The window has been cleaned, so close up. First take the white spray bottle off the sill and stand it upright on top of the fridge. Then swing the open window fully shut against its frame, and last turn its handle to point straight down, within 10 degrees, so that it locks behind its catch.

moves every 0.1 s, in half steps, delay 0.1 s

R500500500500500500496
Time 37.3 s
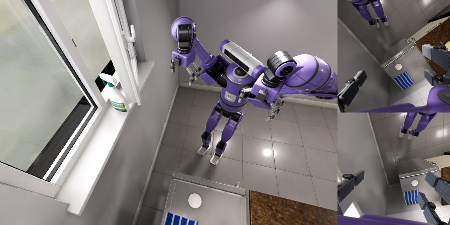C553 R513650427500600500577500436128e519625503 L593651368500600500577500436128e666630379

R495492502496508505500 L477504502504496506500
R489482504490520511491e495506515 L441512507508492515500
R481472507485530517500e490510517 L410518512513488524500
R474464508481536520495e490510520 L387522514517484530500
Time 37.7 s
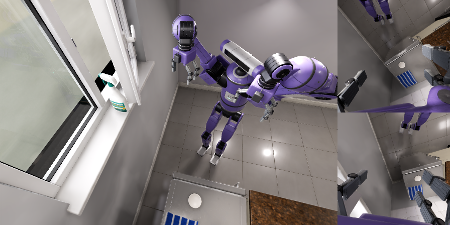C553 R512647427494600495570501428119e519625504 L584652369492600504579509440128e664630378

R474460508478540523500e491510518 L376524513519482534500
R476458508477540524495e496506518 L374524512518482536500
R476458508480540524500e504500515 L376524513518482536500
R478456509478540523495e506496512 L375522515520480536500
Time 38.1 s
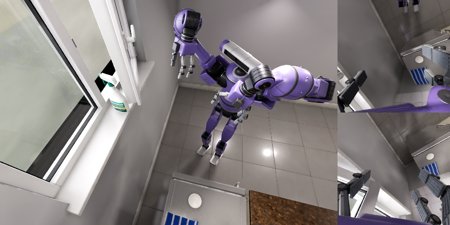C553 R506639429473595484545497411108e517627508 L557658372467593515581536454128e656631375

R476460508478542523500e505498509 L376524513523478535500
R474460508476540522495e505498509 L373524514526478533496
R474458508473538523500e505498509 L374522512533478529500
R473456509472538522494e500502504 L376522513538476527492
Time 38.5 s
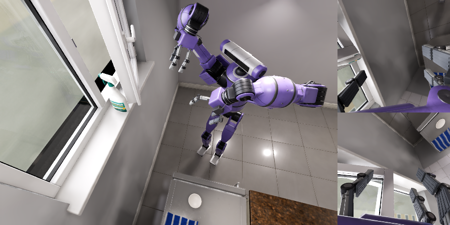C553 R501629431452585479516485402097e518627510 L530663375444579524576561476128e647634371

R473456509470536521500e497502505 L383520512542474523500
R475456510468534520495e498502508 L392518512544476519488
R475456510464532518500e497504510 L403516513547478514500
R473460509464530520495e489510504 L413520509549478508496
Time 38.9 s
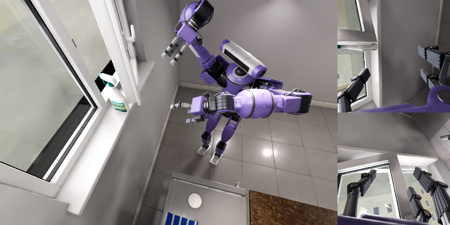C553 R495619433433571476493462408086e518627512 L505667378428561534567573511116e634640367

R474456508461528521500e488510506 L418514509552478507500
R474456508459526520495e489510508 L421514508552480507497
R475456510459524520500e489512508 L421514508550480506500
R477456511457522519495e484518506 L421514508550480506496
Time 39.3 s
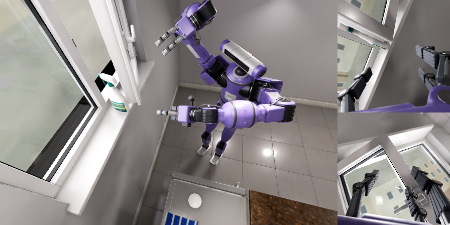C553 R489609435418551473483434426075e516629514 L487671380420542543560564548109e621649363

R478456509456518519500e482518505 L421514508550480506500
R476458508455516520495 L421514508550480506496
R475458510455518520500 L419512507550480506500
R475460510456518519496e484516497 L421516508551480505497
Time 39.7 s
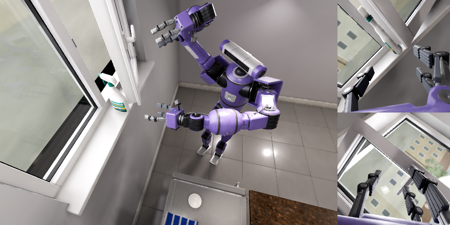C553 R484599437408528472486411456063e513633515 L469674382412523543548542577100e609661362

R478458509457516519500e483516494 L423514507550480506500
R477460507457516519500 L424514506548480506500
R481466507464514516497 L433512505542484505500
R486474506472512511500 L451510505533486505500
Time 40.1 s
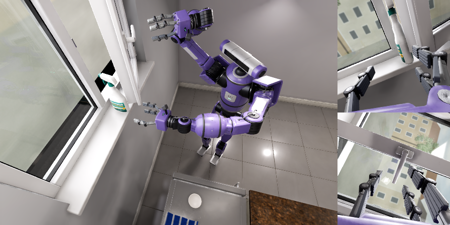C553 R479591439403507478495401489057e510636515 L452677383406506535535511593096e596674364

R493482505482506509500 L472506502521490503500
L490500502508496502497
L498500499
L500502500500500500497
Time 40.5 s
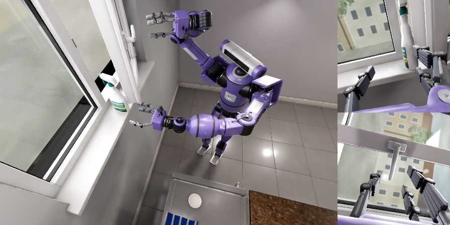C553 R477587440402500481500400500056e509636514 L447678384405500530530500595096e590681366

hold
hold
hold
hold
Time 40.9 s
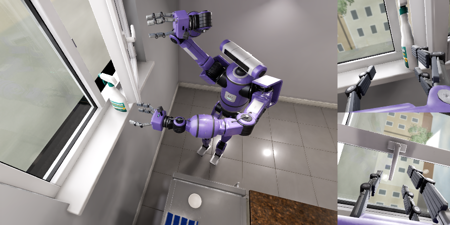C553 R477588440402500481500400500056e509636514 L447678384405500530530500595093e590682366

hold
R496500500500502500493
R473500496
R450502494500500500485
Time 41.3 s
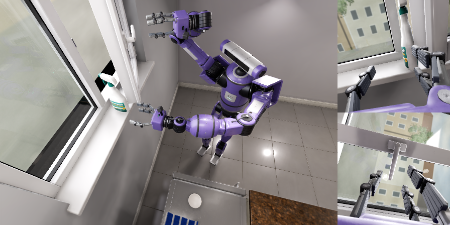C553 R476587440402500482500400500056e509636514 L447678384405500530530500595093e590681366

R433504492
R427502494498502499485
R440502495
R460500496500500500497
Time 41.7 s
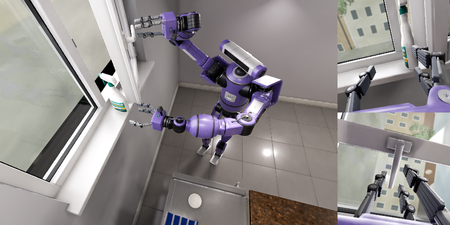C553 R462588438401501483499400500037e506639514 L447678384405500530530500595093e590681366

R471500495
R478500496
R487500498
R496500500
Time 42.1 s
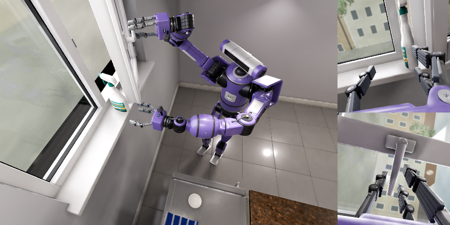C553 R455588438401501483499400500034e505640513 L447678384405500530530500595093e590681366

hold
R502500501500502500466
hold
hold
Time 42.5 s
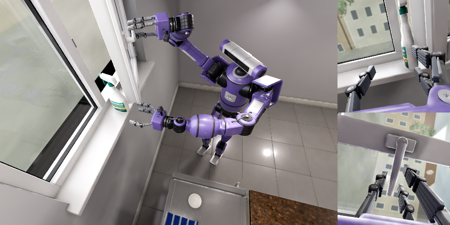C553 R455588438401501484499400500034e505640513 L447678384405500530530500595093e590681366

hold
hold
hold
hold
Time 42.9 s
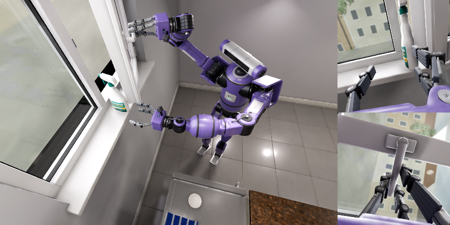C553 R455588438401501484499400500016e505640513 L447678384405500530530500595093e590682366

hold
R504498502500498500500
R525498508500492500500
R549498517500484500500
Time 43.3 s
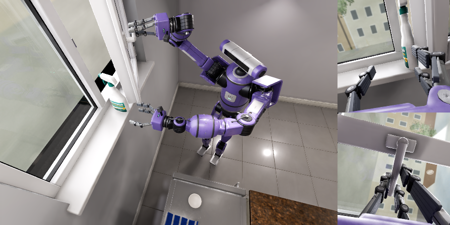C553 R456588438401501483499400500015e505640513 L447678384405500530530500595093e590681366

R567498526500476500500 L503498504
R572498530500474500500 L503498508
R570498534500476500500e496524540 L497500525
R564498533500476500500e493526532 L490502544500498500500
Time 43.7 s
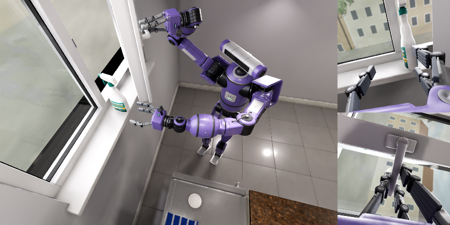C553 R470588444406501466499400500015e505643522 L447678385405500530530500595093e590681366

R560498536499478502500 L485500559500496500500
R560498538499478502500 L486498566500494500500
R557498539500478500500 L487498563
R550498535499482502500e498520523 L490500553500496500500
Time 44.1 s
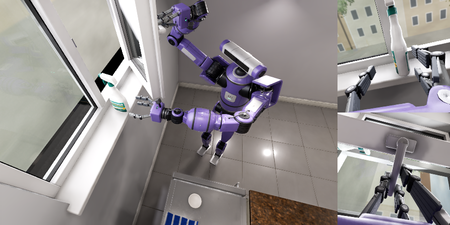C553 R484588452413501450499400500015e505649530 L444678398404500527527500596093e587680368

R529498518499490502500 L496500527
hold
hold
hold
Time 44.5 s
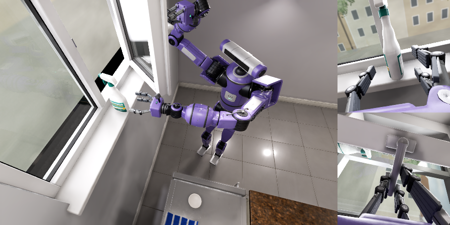C553 R489588457417501444499400500015e505652534 L443678404403500525525500597093e585679371

hold
hold
hold
L503498499
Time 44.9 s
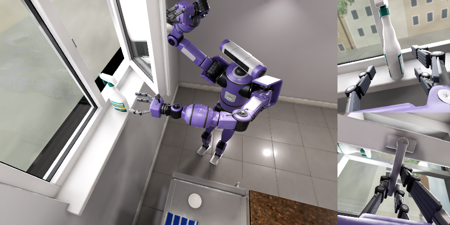C553 R488588456417501445500400500015e505651533 L443678404403500526526500597093e585679371

hold
hold
R504498497
L487500500500502500503
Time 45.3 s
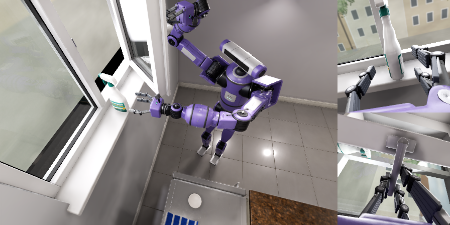C553 R488588456417500445500400500015e505651533 L443677403403500526526500597093e585679371

L462502506
L438504512
L428502516500500500500
L435502515
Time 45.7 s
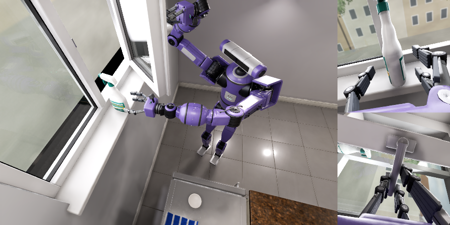C553 R488588456417500445500400500015e505651533 L433678406404500527527500596096e578680378

L450500511
L463498509
L470498508
L480500506
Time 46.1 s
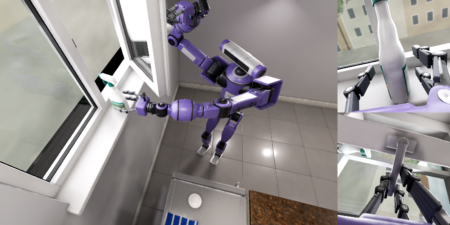C553 R488588456417500445500400500015e505651533 L422678408404500527527500596096e566683395

hold
L499498497
L502498496500500500460
R504498497500500500500 L502500501500500500460
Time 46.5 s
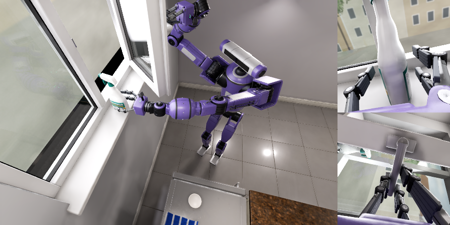C553 R488588456417500445500400500015e505652533 L420678409404500527527500596096e563685402

L501500498500500500460
hold
hold
L503498499500500500463
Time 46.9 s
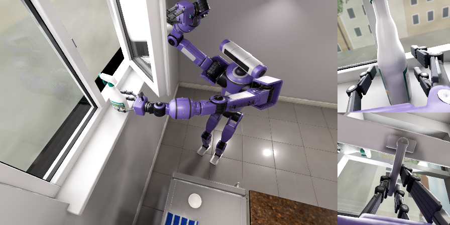C553 R488588456417500445500400500015e505651533 L419678409404500527527500596090e563685402

hold
hold
hold
L504498497499500502495
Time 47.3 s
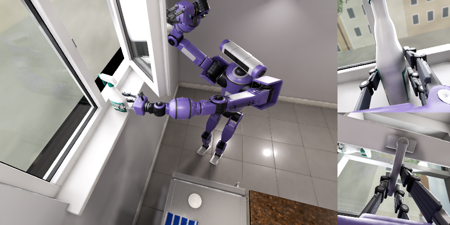C553 R488588456417500445500400500015e505651533 L419678409404501527527500596057e563685402

hold
hold
hold
hold
hold
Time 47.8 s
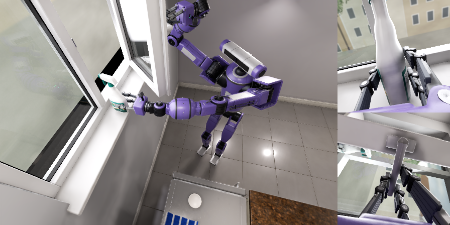C553 R488588456417501445500400500015e505651533 L420678409404500527527500596057e563685401

L508488497
L518476491
L534466476502496501500
L549468459502490501500
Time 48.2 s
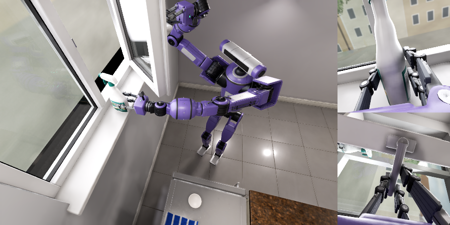C553 R488588456416501445500400500015e505651533 L421677408404501527527500596057e565683398

L564480440499486502500
L571494426499484502500
L572502419502482501500
L572504419502480501500e571498427
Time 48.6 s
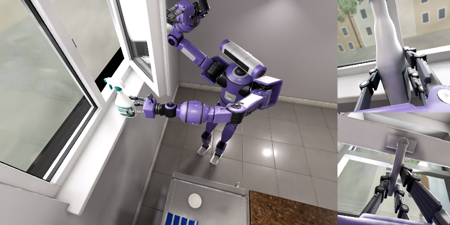C553 R488588456417501445499400500015e505651533 L434673396401500516516500599057e579675379

L571506421500480500500e569504436
L573510422500480500500e567504444
L574512425499478502500e566508450
L573518427499478502500e565512453
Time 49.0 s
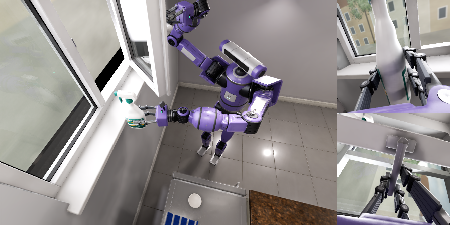C553 R488588456417501445500400500015e505651533 L452676376400501497497500600057e595675364

L574528429499478502500e563518457
L575534432500478500500
L573536435499478502500
L573544440499478502500
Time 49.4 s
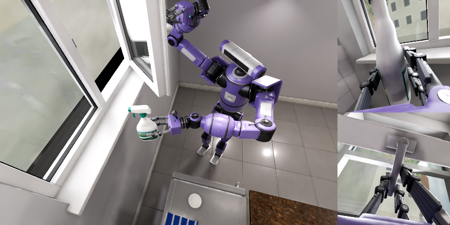C553 R488588456416501445499400500015e504651533 L469683361402501480480500598057e609678355

L573552444500478500500
L572552448500478500500
L571556450499480502500
L570560452499480502500
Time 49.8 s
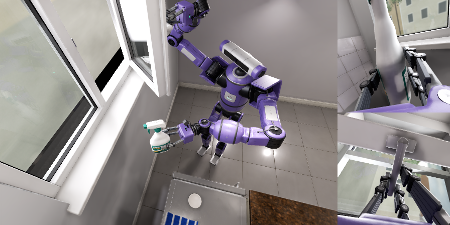C553 R488588456417501445499400499015e505651533 L485696349407501463463500593057e622684349

L571560450499478502500
L570558452499478502500
L570558452500478500500
L573558451500478500500
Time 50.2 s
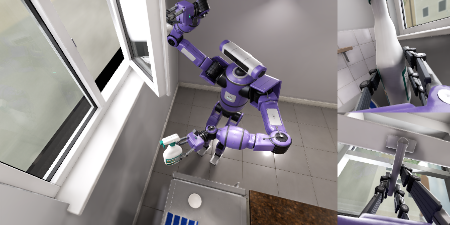C553 R488588456416501445499400500015e505651533 L501710338414501448448500586057e632693345

L573560451499478502500e536532495
L570560452499478502500e532532498
L570560452499478502500e531532500
L572560452500478500500
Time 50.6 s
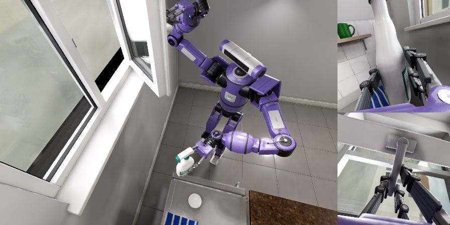C553 R488588456417501445499400499015e505651533 L517724327424501435435499576057e641700344

L573562451498478499500
L573560451497478501500
L573560451499478502500
L573558451500476500500
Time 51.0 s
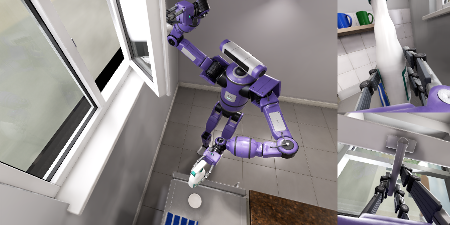C553 R488588456417501445499400499015e505651533 L533738317436500423423500564057e649708344

L574560452500476500500e521526503
L574560453500478500500e521526503
L574560453498478499500e520528505
L574560453498478499500e517528506
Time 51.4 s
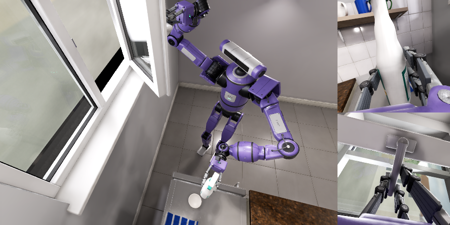C553 R488588456416501445499400500015e505651533 L550752306451501413413500549057e654714345

L571562454499480502500e514532507
L567570459500480500500e510538507
L554580466500484500500e498544508
L541588475500488500500e490550511
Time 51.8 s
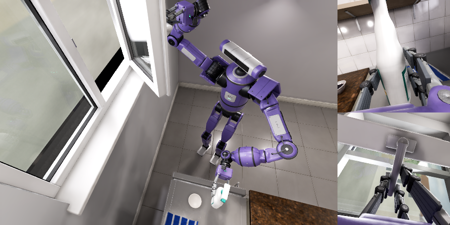C553 R488588456417501445499400499015e505651533 L564767296465501406406500535057e658722346

L527596486500492500500e481558515
L514600494500496500500e474562516
L505594498e471560519
L502586501e473554520
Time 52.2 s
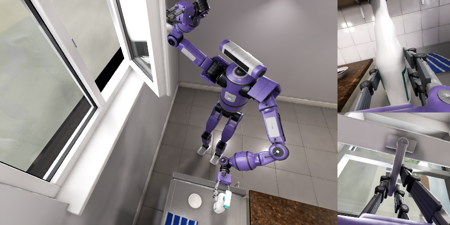C553 R488588456416501445499400499015e505651533 L569789293470500405405500530057e654734349

L499560502
L501540503
L502516501
L502502501
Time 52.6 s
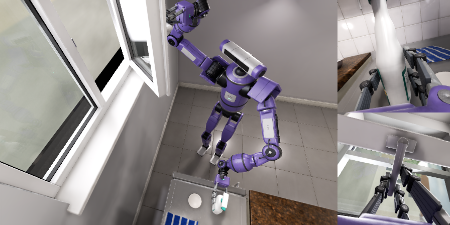C553 R488588456416501445499400499015e505651533 L569802293470501405405500530057e650744353

hold
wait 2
L500498500497500501500
L500502500
L502506501
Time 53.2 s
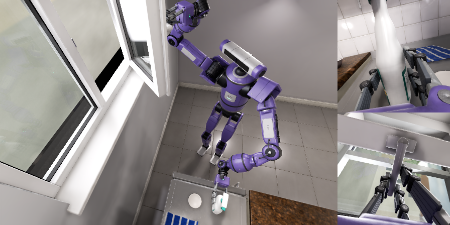C553 R488588456416501445499400499015e505651533 L569802293470501405405500530057e649744353

L503508499
L503508499
L502508501
L502508501
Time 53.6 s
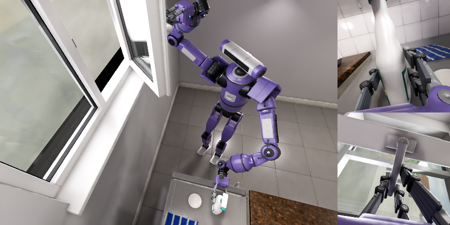C553 R488588456416501445499400499015e505651533 L569805293470500405405500530057e649746354

L500508500
L502510501
R503500499500500500500 L502498501
hold
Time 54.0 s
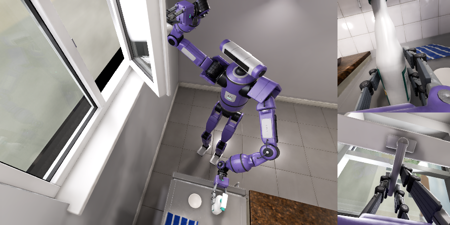C553 R488588456417501445499400500015e505651533 L569806293470500405405500530057e648747355

hold
hold
hold
hold
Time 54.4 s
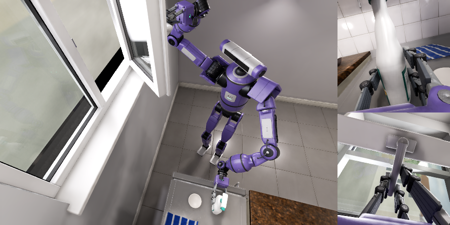C553 R488588456417501445499400499015e505651533 L569806293470500405405500530057e648747355

hold
hold
hold
hold
L500500500500500500518
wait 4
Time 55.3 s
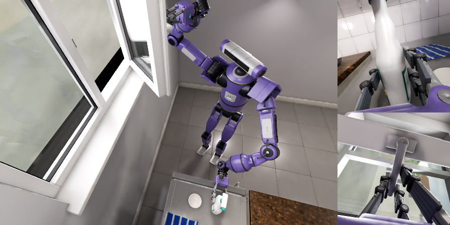C553 R488588456417501445499400499015e505651533 L569806293470500405405500530058e648747355

hold
L502500501500500500514
L508494520
L518488546
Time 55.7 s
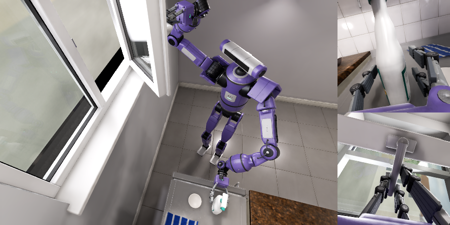C553 R488588456417501445499400499015e505651533 L569805294470500405405500530089e648747355

L521478566
L523466576
L522454573
L522444564e525474490
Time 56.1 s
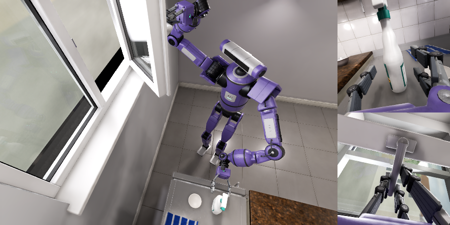C553 R488588456417501445499400499015e505651533 L574800309470501405405500530090e655745354

L519444553
L513452542
L508470524
L503488508
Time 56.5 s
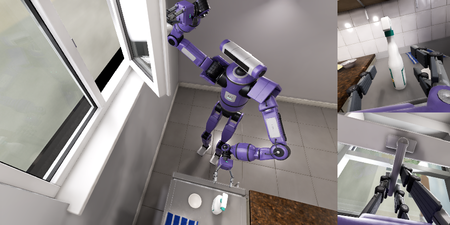C553 R488588456417501445499400499015e505651533 L578789321470501405405500530090e660740352

hold
hold
hold
hold
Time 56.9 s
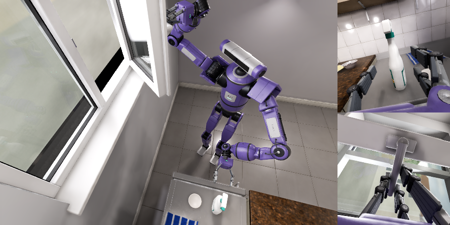C553 R488588456417501445499400499015e505651533 L578788321470500405405500530090e660740352

hold
L500502500
hold
hold
L501500498
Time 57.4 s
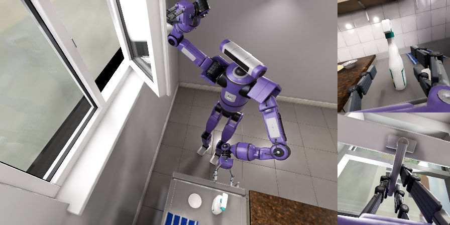C553 R488588456417501445499400499015e505651533 L578788321470500405405500530090e660740352

hold
R495500493500504500500
R479500479500510500500
R459500465500518500500
R442500454500524500500
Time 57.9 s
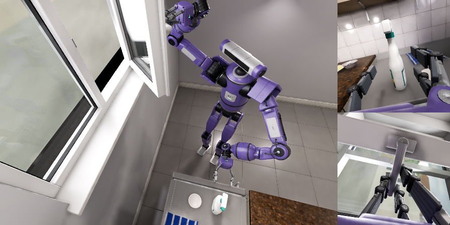C553 R487588456416501446499400499015e504651531 L578788321470500405405500530090e660740352

R432498452500526500500
R430498457500526500500
R431498462500524500500 L500500500
R431498469500524500500e499484457
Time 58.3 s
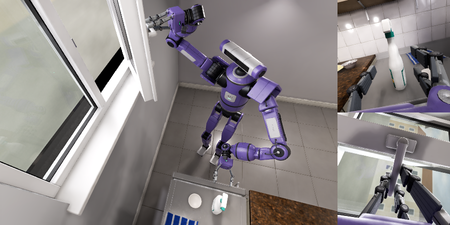C553 R472588445406501465499400500015e503646520 L578788321470500405405500530090e660740352

R427498472500524500500
R424498474500524500500
R422498478500526500500
R422498482500524500500
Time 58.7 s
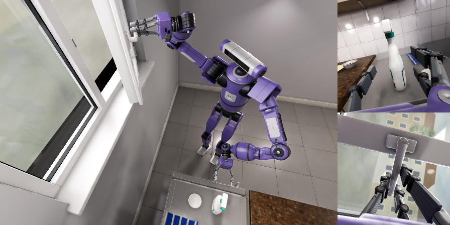C553 R455588437401501484499400500015e502643509 L578788321470500405405500530090e660740352

R422498487499524502500
R421498493500524500500
R420498495500524500500
R422500500500524500500e514488447
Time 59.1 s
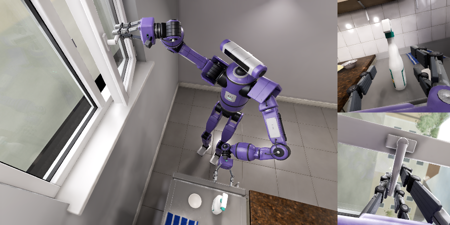C553 R437588434400501505499400500015e502642496 L578788321470500405405500530090e660740352

R432498503500520500500e522482455
R451498505500514500500e518484462
R466498506500510500500e517490475
R480498506500506500500e512492484
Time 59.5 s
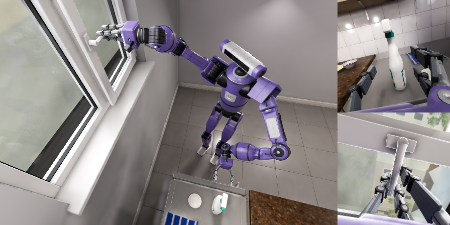C553 R422588433402501522499400500015e506638483 L578788321470500405405500530090e660740352

R487498505e507492490
R489498504500502500500e509494495
R488498506500502500500
R488498506500502500500
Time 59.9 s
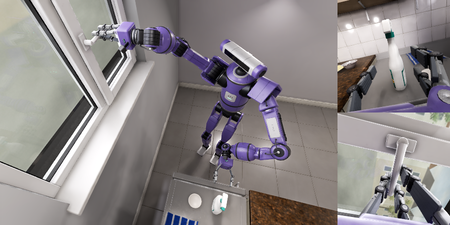C553 R418588434403501526499400500015e509637479 L578788321470500405405500530090e660740352

R488498506500502500500
hold
hold
R494506504487500505500
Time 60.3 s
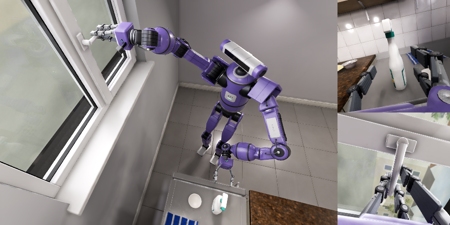C553 R416588434404501527499400500015e509637477 L578788321470500405405500530090e660740352

R492516503474500508500
R489526499459500511500
R487532498449500513500e489508513
R487532496447500512500e494504513
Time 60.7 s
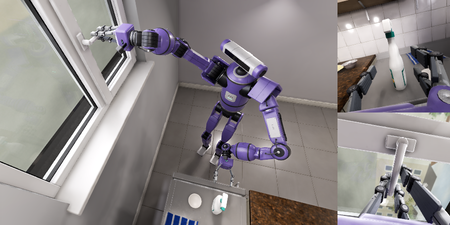C553 R416590434404500527503400510016e508638478 L578788321470500405405500530090e660740352

R487530494447500512500
R486530491447500512500
R486528489446500511500
R485526486446500510500
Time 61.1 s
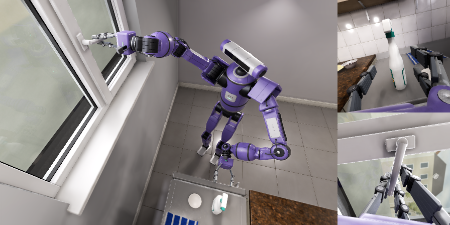C553 R416595433404500527510407536016e506639481 L578788321470500405405500530090e660740352

R484524483446500511500
R485524481446498511500
R484522479446498511500
R484518477446498512500e501502485
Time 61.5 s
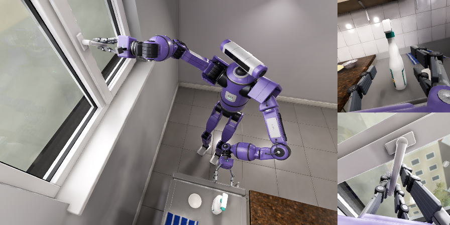C553 R415600430404501527516421560016e504642480 L578788321470500405405500530090e660740352

R484516474445498513500e503502484
R484514474445498513500e501504480
R483512472445498513500
R483508470445498513500e506504474
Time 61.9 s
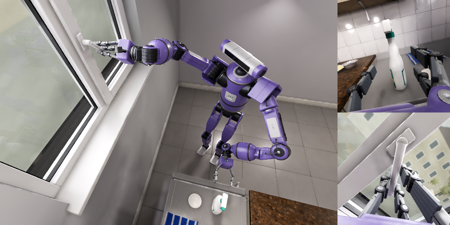C553 R414604426404501527521442579016e504643478 L578788321470500405405500530090e660740352

R483506470445498513500e509498471
R483502470445498513500
R484500468445498513500
R484496468447498514500
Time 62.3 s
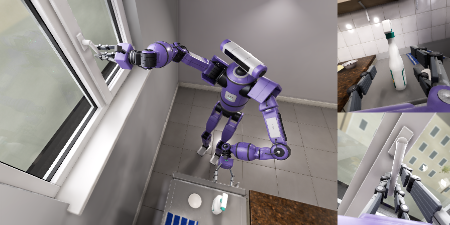C553 R413607421403502526524468592016e505643473 L578788321470500405405500530090e660740352

R485492471448498515500e515498465
R485490475455498511500
R487488481463498511500
R489486486469498509500
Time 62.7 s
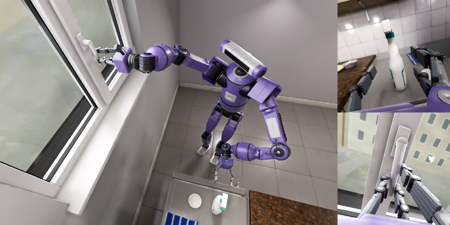C553 R412608417403502526525494597016e507644467 L578788321470500405405500530090e660740352

R490486489474498508500
hold
hold
hold
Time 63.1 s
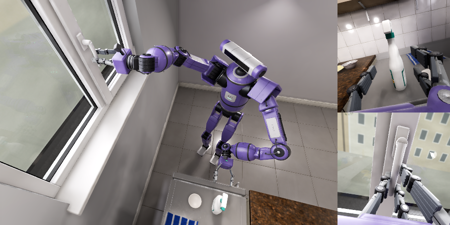C553 R411608415403503525525502597016e507644465 L578788321470500405405500530090e660740352

R491486496487498505534
R492486498488498506500
R493486501491498505500
R494496504496500500500
R499506502501500498500
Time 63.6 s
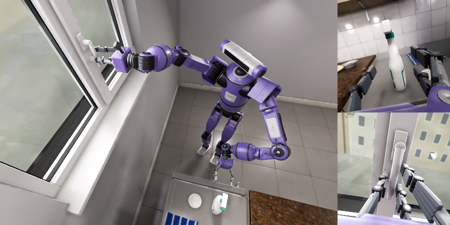C553 R411605416403501525525503597032e508644465 L578788321470500405405500530090e660740352

R507500503502500501509
R532496498
R560498487500500500513
R584496478
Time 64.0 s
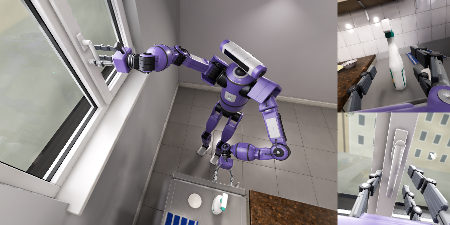C553 R413606415403501525525502597059e507643468 L578789321470500405405500530090e660740352

R595496477498500499514
R588496478e522470510
R570498483501500498500e525468503
R542498491
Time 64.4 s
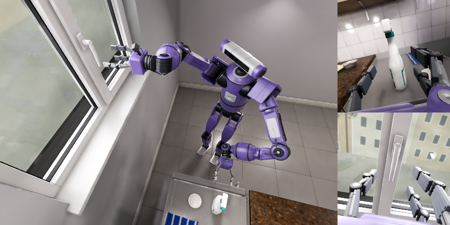C553 R432606410403501524524502597080e510638471 L578788321470500405405500530090e660740352

hold
hold
hold
hold
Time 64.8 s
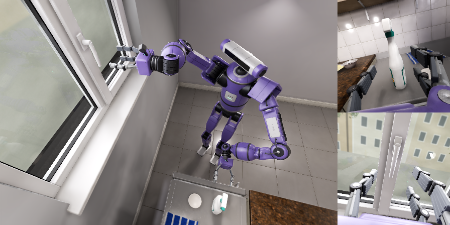C553 R437606409403502524524501597080e512636471 L578789321470500405405500530090e660740353

hold
R504498502
R502498501
R500498500
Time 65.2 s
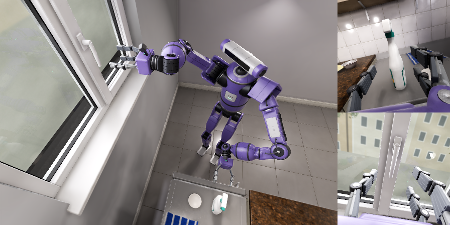C553 R438606409403502524524502597080e512636471 L578788321470500405405500530090e660740353

hold
hold
hold
hold
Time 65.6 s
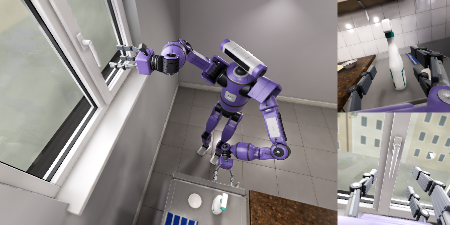C553 R438605409403502524524502597080e512636471 L578788321470500405405500530090e660740353

hold
hold
hold
hold
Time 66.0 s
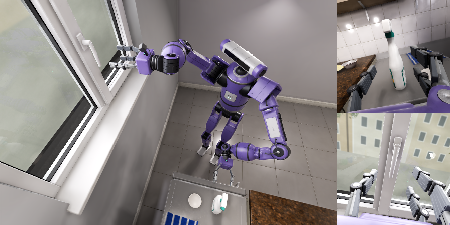C553 R438605409403502524524502597080e512636471 L578788321470500405405500530090e660740353

done
